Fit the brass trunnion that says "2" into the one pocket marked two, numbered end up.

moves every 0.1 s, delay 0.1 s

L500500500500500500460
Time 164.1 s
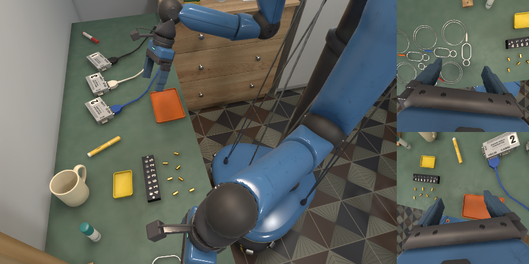C552 R459642412468587463448516584094e554609449 L489643279465593494506509599094e567608335

L499501504498503500460
L497502511496507501460
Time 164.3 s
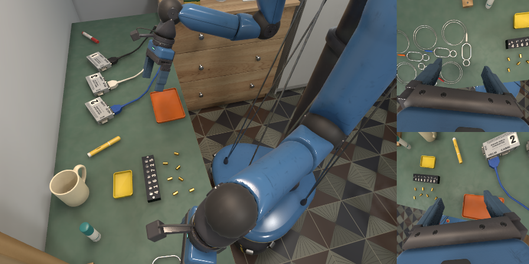C552 R459642412468587463448516584094e554609449 L489643280464593494508510599094e568608336

L495504522491515502500
L492506532485524503460
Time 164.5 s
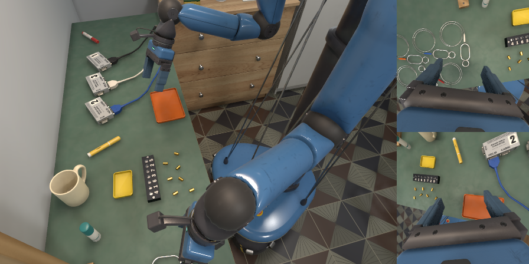C552 R459642412468587463448516584094e554609449 L488644284462592492518516597077e570609339

L491509537482530502460
L491509537480532502464
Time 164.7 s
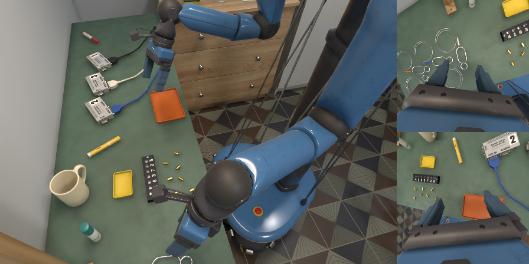C552 R459642412468587463448516584094e554609449 L486646293459590488539530587048e576609343

L491510534480532502500
L491510532480532502500
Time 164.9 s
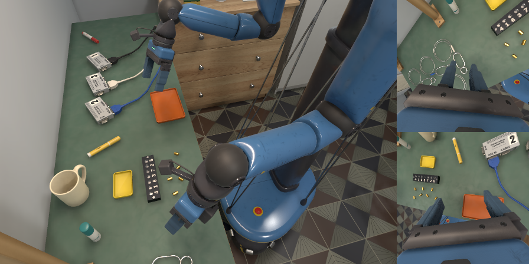C552 R459642412468587463448516584094e554609449 L484648301454587485558543569027e581609346

L491511531479532502500
L492511530479532502500
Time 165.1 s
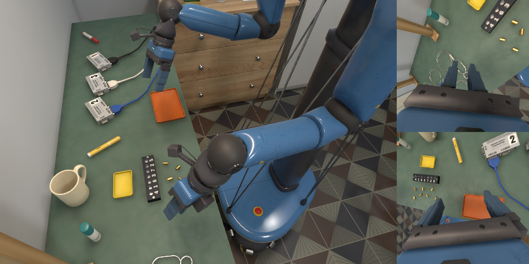C552 R459642412468587463448516584094e554609449 L482650307449584482572553544027e586609347

L492511529478531501500
L492510528478531501500
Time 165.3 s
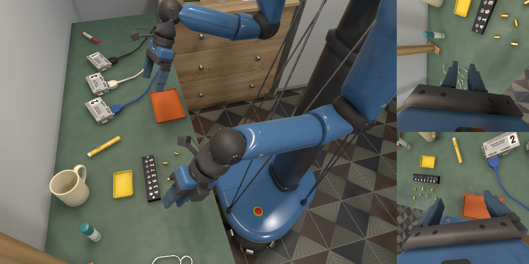C552 R459642412468587463448516584094e554609449 L480653314443580481579559516027e590608348

L493511528478531502500
L493512526477530502500
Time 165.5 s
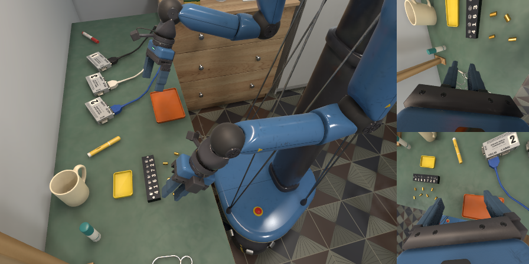C552 R459642412468587463448516584094e554609449 L479655320438576482578560486027e593608347

L493513526477530502500
L493513526477530502500
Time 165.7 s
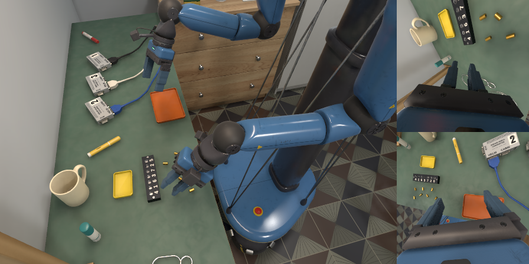C552 R459642412468587463448516584094e554609449 L477658326433572483571556458027e595607346

L493514525475529502500
L493514524475528503500
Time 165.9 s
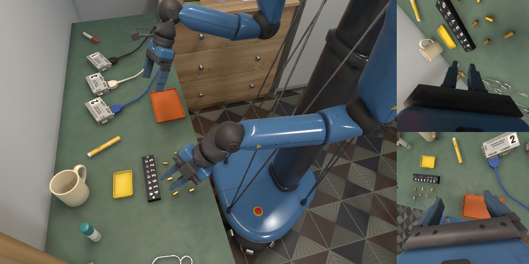C552 R459642412468587463448516584094e554609449 L475661332428568485558546433027e596607345

L494515524475528503500
L495517523475528503500
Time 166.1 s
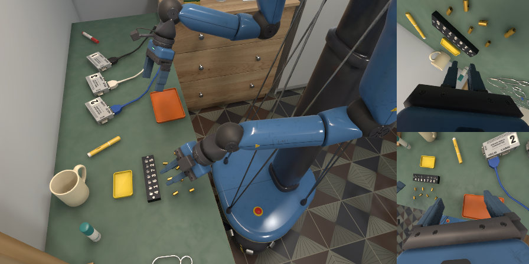C552 R459642412468587463448516584094e554609449 L474665337424564488540532414027e596607343

L495518521477525503500
L496517517480521503500
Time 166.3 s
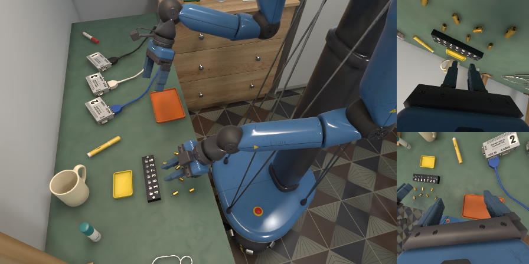C552 R459642412468587463448516584094e554609449 L473669342420560493521516404027e595607343

L497513512485515502500
L499509507491509501500
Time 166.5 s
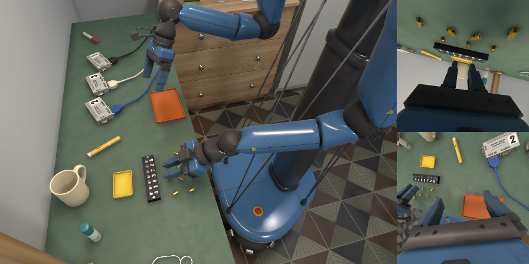C552 R459642412468587463448516584094e554609449 L472672345418558495509504400027e594608342

L500505503495505500500
L500502501
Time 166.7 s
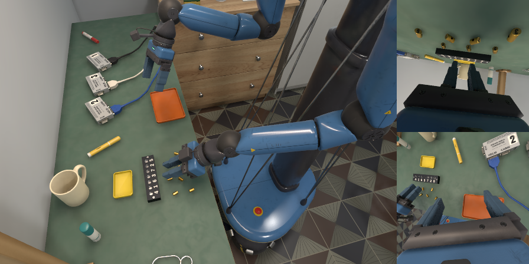C552 R459642412468587463448516584094e554609449 L472673346418557496504500400027e593608342

hold
hold
hold
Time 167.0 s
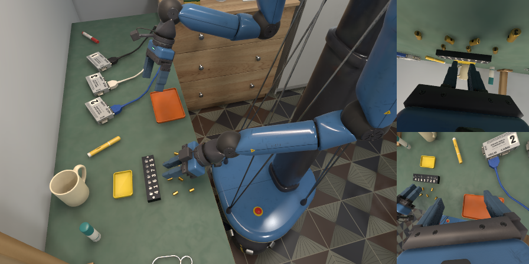C552 R459642412468587463448516584094e554609449 L472674346418557496504500400027e593608342

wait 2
L502500499499501499500
L505500499498503497500
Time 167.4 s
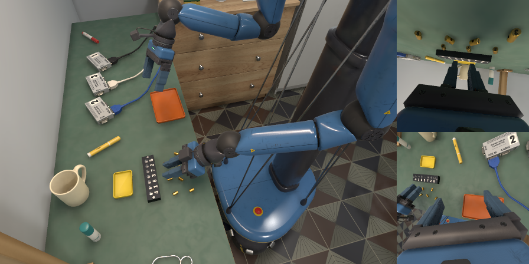C552 R459642412468587463448516584094e554609449 L472674346418558496504500400027e593608342

L507501499497506494500
L508501499496508491500
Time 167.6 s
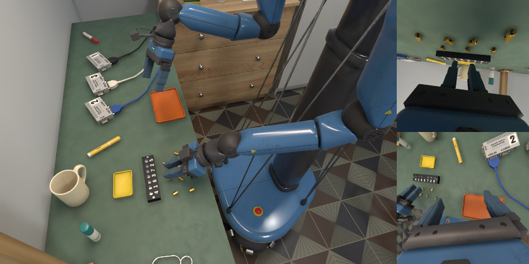C552 R459642412468587463448516584094e554609449 L474674345420560498501497400027e594607343

L509502498496511491500
L509502499497513492500
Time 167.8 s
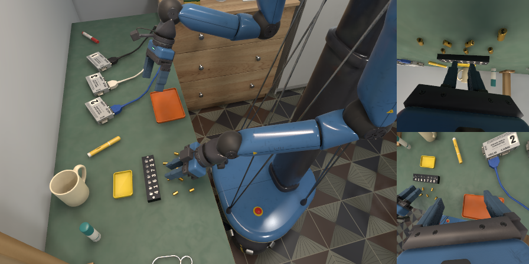C552 R459642412468587463448516584094e554609449 L475674345425566501494494400027e595607344

L508502499499514493500
L507502499501515495500
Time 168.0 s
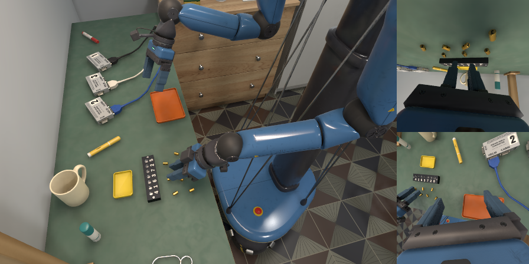C552 R459642412468587463448516584094e554609449 L477675345429570508483493402027e594607345

L507503499502516498500
L508503499503516500500
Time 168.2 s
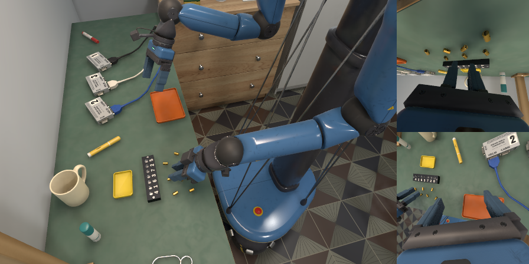C552 R459642412468587463448516584094e554609449 L479675344433572517471496404027e593608347

L509503499505515503500
L509503499506515506500
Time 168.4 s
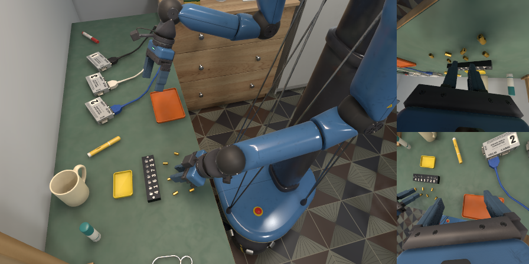C552 R459642412468587463448516584094e554609449 L481676344435571527460498408027e592608348

L508503499506513508500
L507503499505510508500
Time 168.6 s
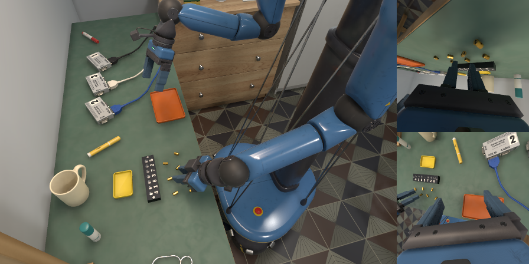C552 R459642412468587463448516584094e554609449 L483677344435566538450500413027e590608349

L505502499504506507500
L504501499503503505500
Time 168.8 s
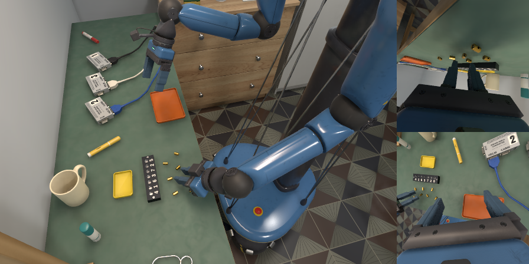C552 R459642412468587463448516584094e554609449 L484677343434560544445500417027e588608350

hold
hold
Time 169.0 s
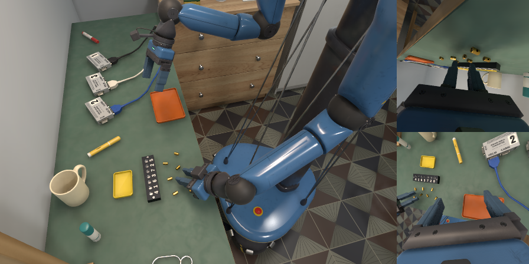C552 R459642412468587463448516584094e554609449 L485677343432557547443500418027e588608350

hold
hold
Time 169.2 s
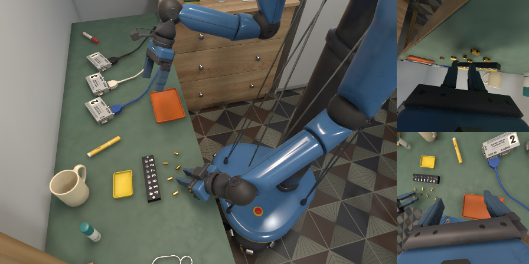C552 R459642412468587463448516584094e554609449 L485678343433557547443500418027e588608350

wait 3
L499503500500500500492
L498505501
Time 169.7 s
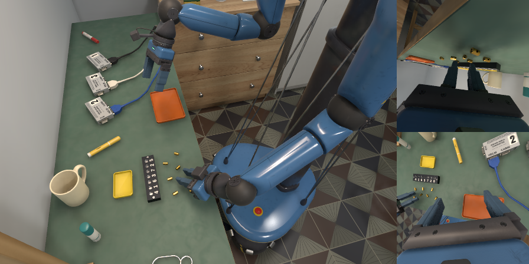C552 R459642412468587463448516584094e554609449 L485678343433557547443500418027e588608349

L497507501
L497509501
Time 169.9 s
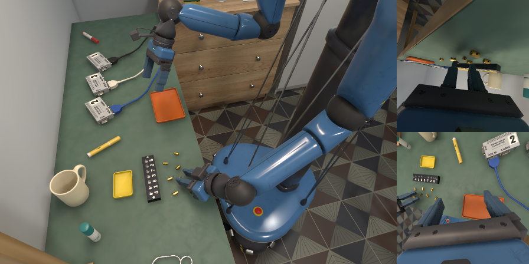C552 R459642412468587463448516584094e554609449 L485679344433557547443500418027e587609349

L498508501
L500505501
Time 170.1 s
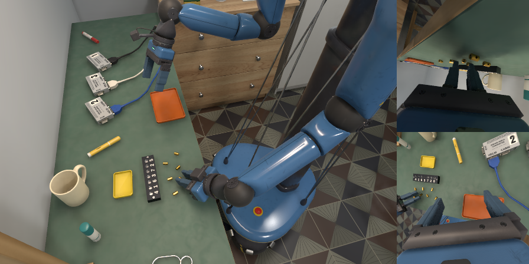C552 R459642412468587463448516584094e554609449 L484681344433557547443500418019e585609348

hold
L500500500
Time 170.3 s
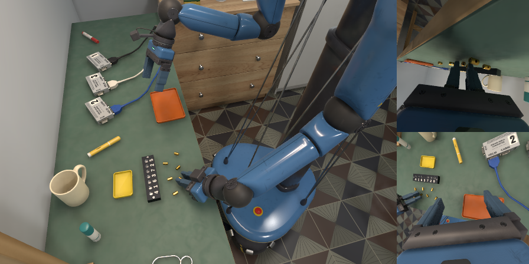C552 R459642412468587463448516584094e554609449 L484682344433557547443500418019e585609348

hold
hold
L500500500500500500497
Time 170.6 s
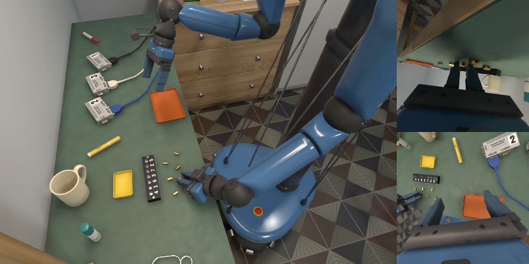C552 R459642412468587463448516584094e554609449 L484682344433557547443500418019e585609348

hold
hold
hold
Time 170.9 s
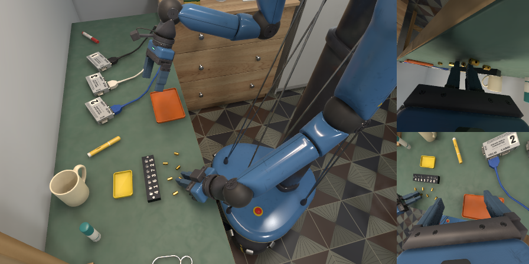C552 R459642412468587463448516584094e554609449 L484682344433557547443500418016e585609348

L500500500500500500497
hold
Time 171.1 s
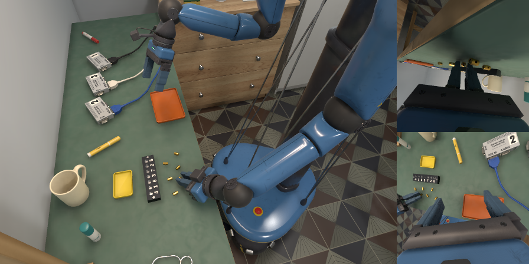C552 R459642412468587463448516584094e554609449 L484682344433557547443500418013e585609348

L500500500500500500497
hold
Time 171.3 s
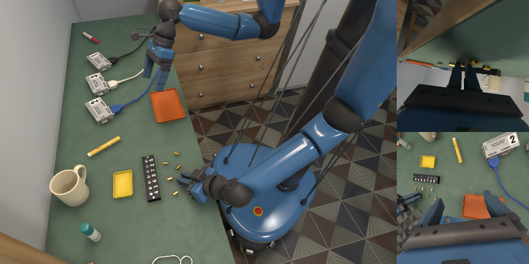C552 R459642412468587463448516584094e554609449 L484682344433557547443500418010e585609348

L500500500500500500497
hold
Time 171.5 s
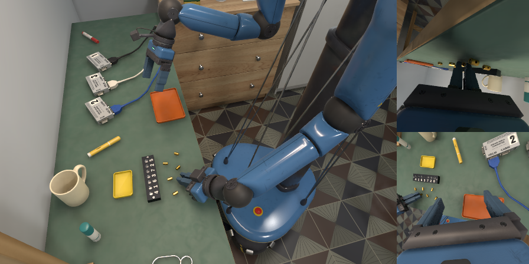C552 R459642412468587463448516584094e554609449 L484682344433557547443500418009e585609348

L500496500498501501500
L499489501496502502500
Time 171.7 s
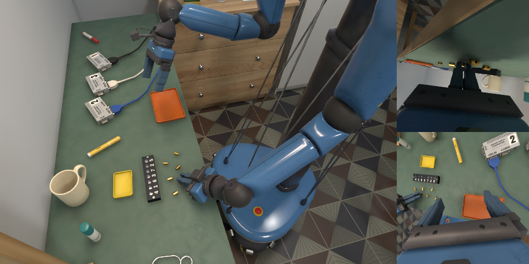C552 R459642412468587463448516584094e554609449 L484682344432557546443499418009e586609348

L497484503490507504500
L494481505482515507500
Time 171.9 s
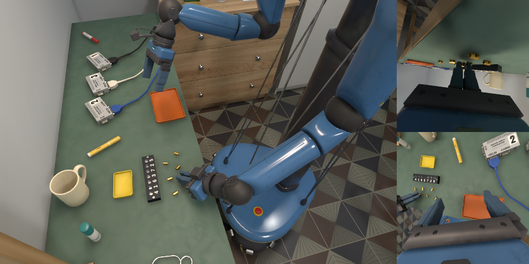C552 R459642412468587463448516584094e554609449 L483678344433559546439491421009e587608349

L490482506475522508500
L488485507472525507500
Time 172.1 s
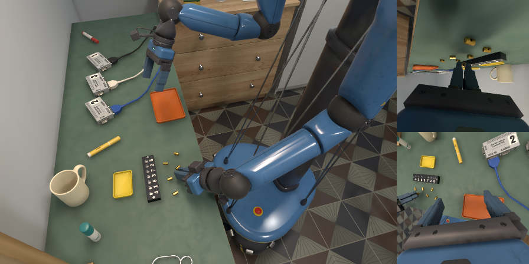C552 R459642412468587463448516584094e554609449 L481674346437563545428473436009e587608348

L486488507472525506500
L485492508472525505500
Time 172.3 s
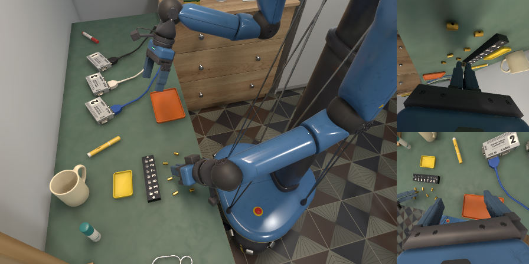C552 R459642412468587463448516584094e554609449 L478671347442570542419458458009e585609346

L484494508472525504500
L483496507472525503500
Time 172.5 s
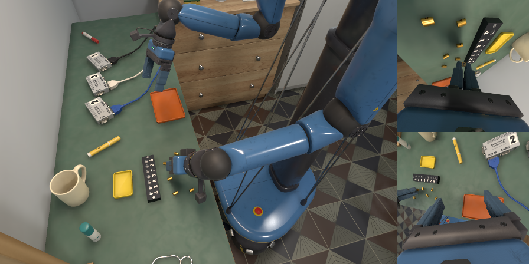C552 R459642412468587463448516584094e554609449 L475670349447577537415449485009e582609345

L482498507472526502500
L483500507472526501500
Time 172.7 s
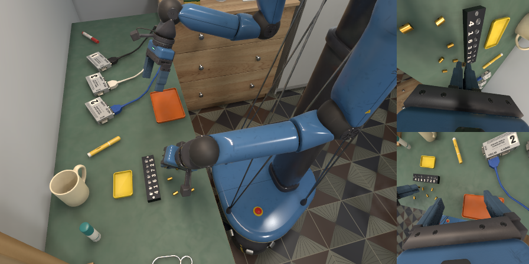C552 R459642412468587463448516584094e554609449 L470670351452583529416447514009e577609344

L483502506471525500500
L482503505471524499500
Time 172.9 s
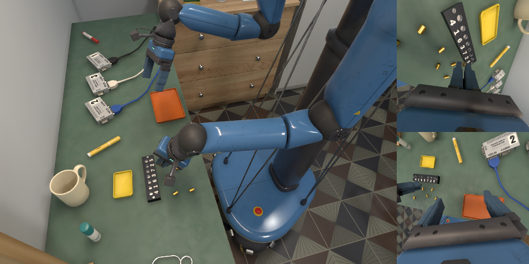C552 R459642412468587463448516584094e554609449 L467670352457588519422453542009e571609343

L482505505472524498500
L483507504472523496500
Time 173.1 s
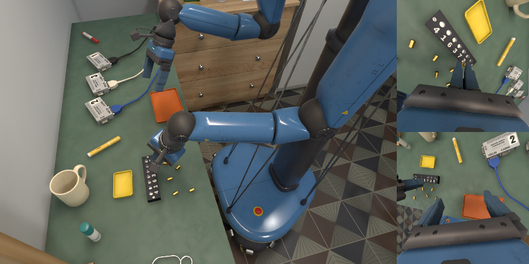C552 R459642412468587463448516584094e554609449 L463671353459591509429462559009e568609344

L486508503474520494500
L490508503479517493500
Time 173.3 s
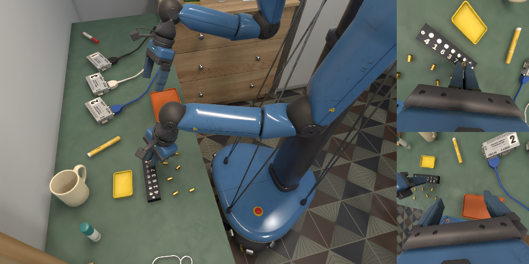C552 R459642412468587463448516584094e554609449 L459673354464593493442484580009e558607346

L493508502486511494500
L497508501493505496500
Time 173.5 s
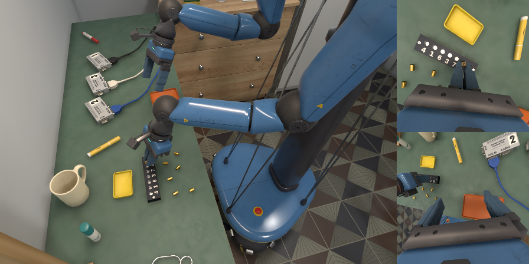C552 R459642412468587463448516584094e554609449 L457675355468594485450496586009e554606348

L499506500497502497500
hold
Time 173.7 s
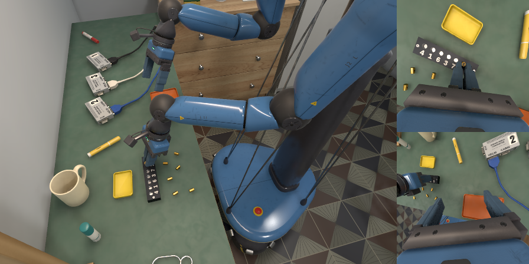C552 R459642412468587463448516584094e554609449 L457677355470594483451500587009e552606349

hold
hold
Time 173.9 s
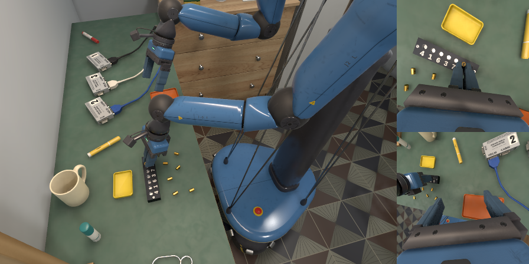C552 R459642412468587463448516584094e554609449 L457677355470594483451500587009e551606349

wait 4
L499500501
hold
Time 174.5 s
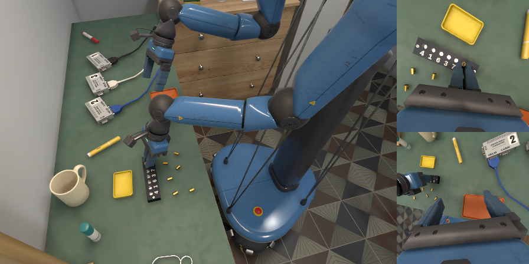C552 R459642412468587463448516584094e554609449 L457677355470594483451500587009e551605349

L499501501
L500502500
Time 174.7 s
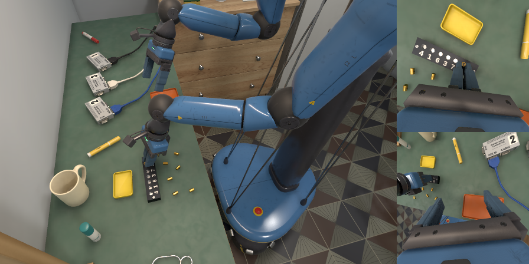C552 R459642412468587463448516584094e554609449 L457677355470594483451500587009e551605349

L500502500
L500503500
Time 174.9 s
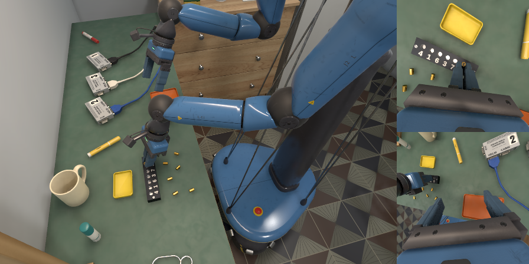C552 R459642412468587463448516584094e554609449 L457678355470594483451500587009e551605349

L500503500
L500502500
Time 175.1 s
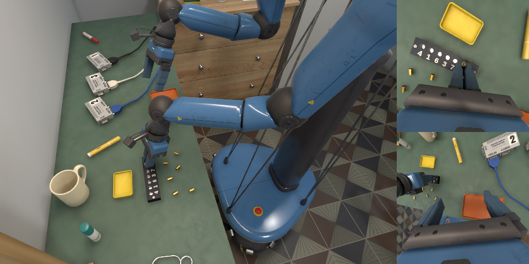C552 R459642412468587463448516584094e554609449 L457678355470594483451500587009e550605349

L500502500
L500503500
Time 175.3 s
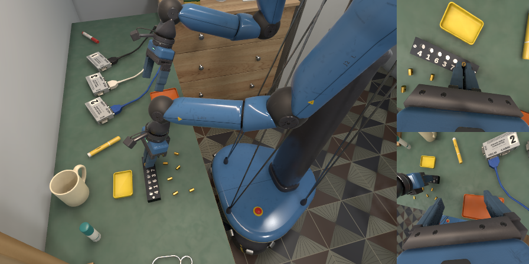C552 R459642412468587463448516584094e554609449 L457679355470594483451500587009e550605349

L501503500501500498500
L501502501502500497500
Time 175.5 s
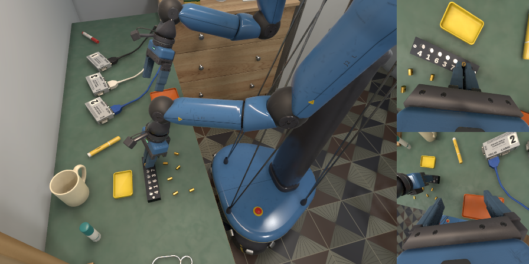C552 R459642412468587463448516584094e554609449 L457679355471594484451500587009e550605349

L502502502503500495500
L504501503504500492500
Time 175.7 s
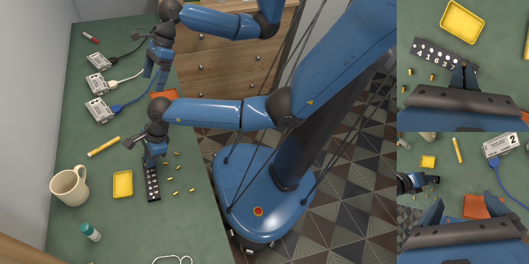C552 R459642412468587463448516584094e554609449 L457679355474595485451500587009e549605349

L505502503505500491500
L505503503505500492500
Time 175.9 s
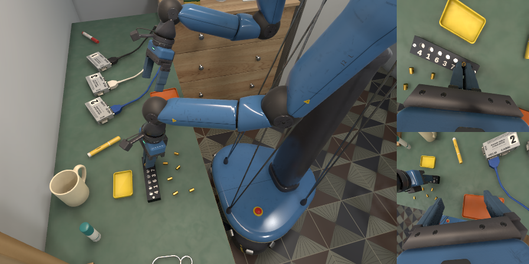C552 R459642412468587463448516584094e554609449 L457679355480597488451500587009e546604349

L504504503505500491500
L503505502506500491500
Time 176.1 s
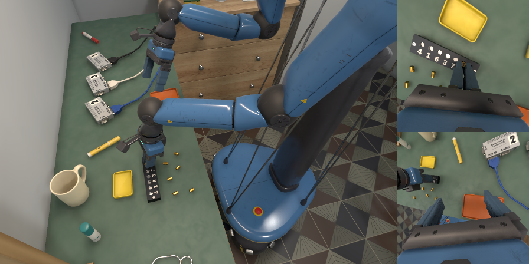C552 R459642412468587463448516584094e554609449 L457678355485598491451500587009e543603349

L503505502505500492500
L501503501503500494500
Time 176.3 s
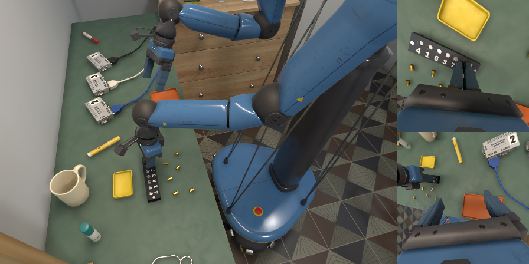C552 R459642412468587463448516584094e554609449 L458680356491599495451500587009e540601348

L500501501502500497500
hold
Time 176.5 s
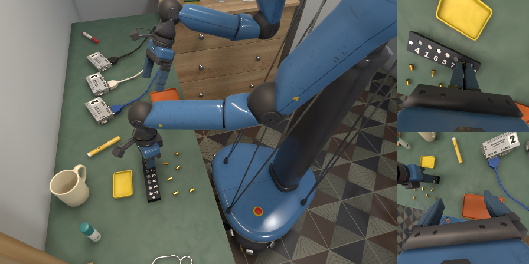C552 R459642412468587463448516584094e554609449 L458680356494600496451500587009e538601348

hold
hold
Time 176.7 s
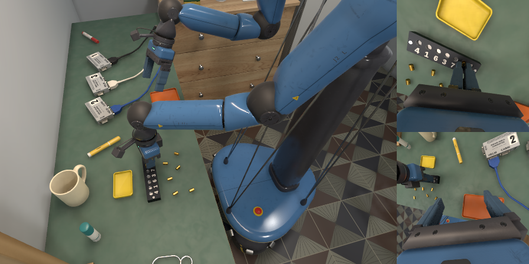C552 R459642412468587463448516584094e554609449 L458680356493600496451500587009e538601348

L500500501501501500517
hold
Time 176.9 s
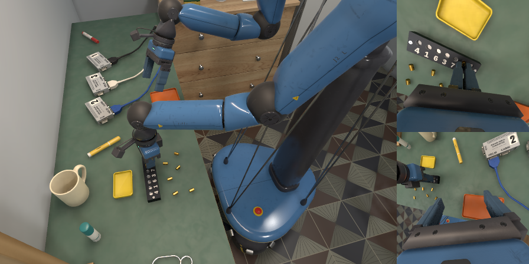C552 R459642412468587463448516584094e554609449 L458680356493600497451500587009e538601348

L500500501500500500500
hold
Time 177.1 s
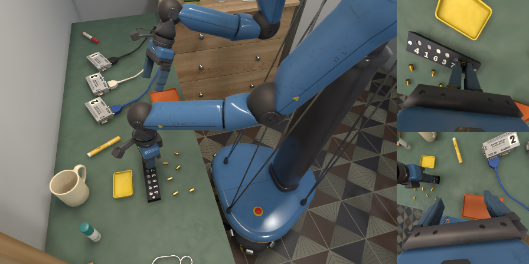C552 R459642412468587463448516584094e554609449 L458680356493600497451500587026e538601348

hold
hold
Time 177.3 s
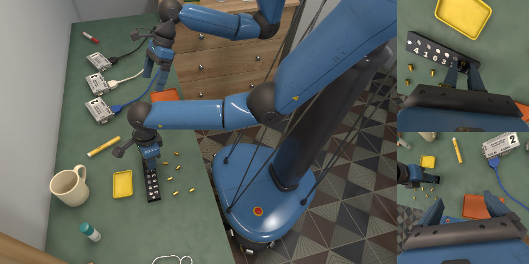C552 R459642412468587463448516584094e554609449 L458680356493600497451500587026e538601348

hold
L500497499
L501492500
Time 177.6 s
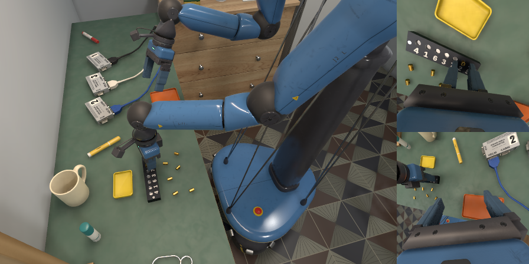C552 R459642412468587463448516584094e554609449 L458679356493600497451500587026e538601348

L502486501499500501500
L502481501497500504500
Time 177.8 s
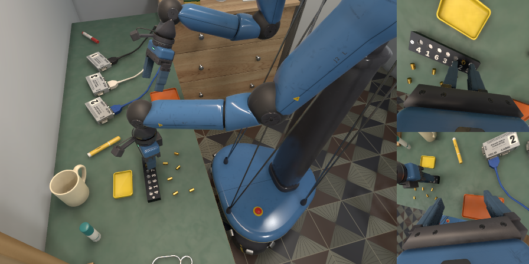C552 R459642412468587463448516584094e554609449 L458676356493600496451500587026e540601348

L505480503494500510500
L508481505492500515500
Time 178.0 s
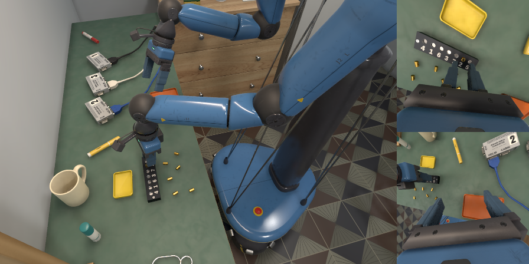C552 R459642412468587463448516584094e554609449 L459672356486599492451500587026e546604349

L511483505491500517500
L510485505490500517500
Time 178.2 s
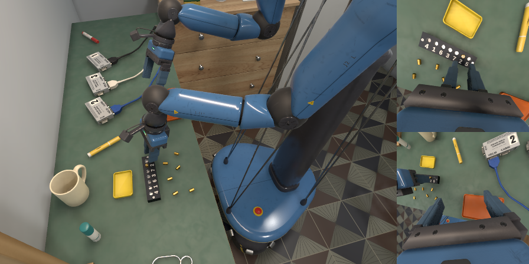C552 R459642412468587463448516584094e554609449 L460669357476596487451500587026e550605349

L509486506490500517500
L509486506490500517500
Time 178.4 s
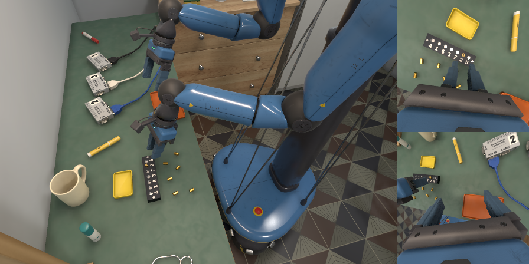C552 R459642412468587463448516584094e554609449 L463665359461589478451500587026e562608348

L509488505491500516500
L508490504492501514500
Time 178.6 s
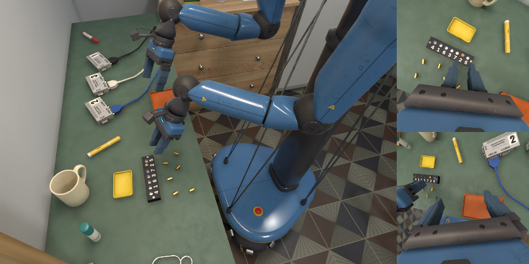C552 R459642412468587463448516584094e554609449 L465662360450582472451500587026e569609347

L505492503494501509500
L503495502497500506500
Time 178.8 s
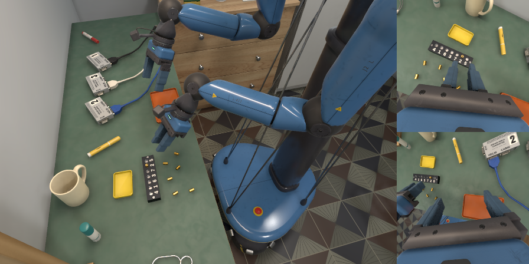C552 R459642412468587463448516584094e554609449 L467660361444577469452500588026e572609346

L501498501
hold
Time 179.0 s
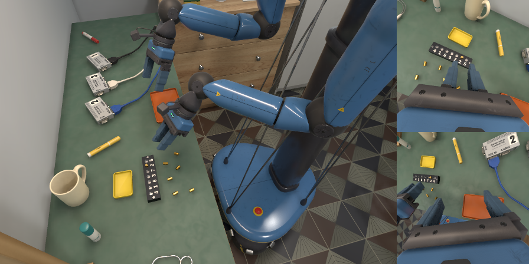C552 R459642412468587463448516584094e554609449 L467659361442575468452500587026e573609345

hold
hold
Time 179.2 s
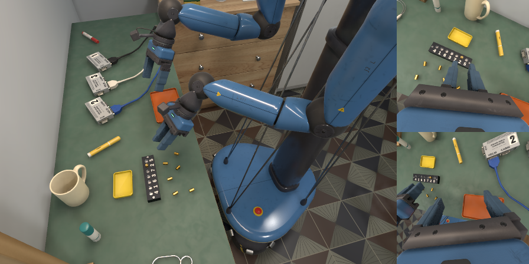C552 R459642412468587463448516584094e554609449 L467659361442575468452500587026e573609345

hold
hold
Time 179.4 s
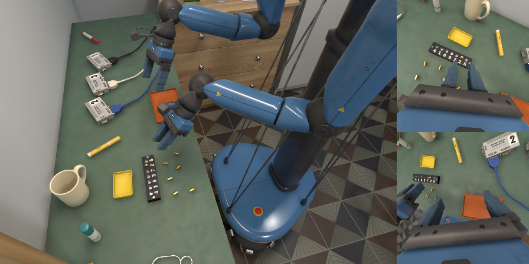C552 R459642412468587463448516584094e554609449 L467659361442575468451500587026e573609345

hold
hold
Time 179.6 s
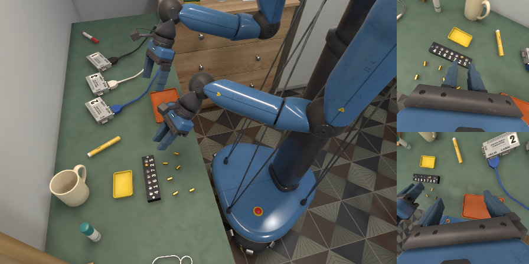C552 R459642412468587463448516584094e554609449 L467659361442575468451500587026e573609345

hold
hold
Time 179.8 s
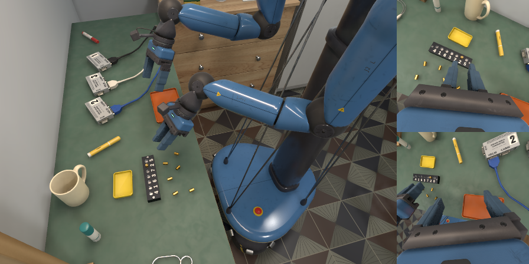C552 R459642412468587463448516584094e554609449 L467659361442575468451500587026e573609345

done
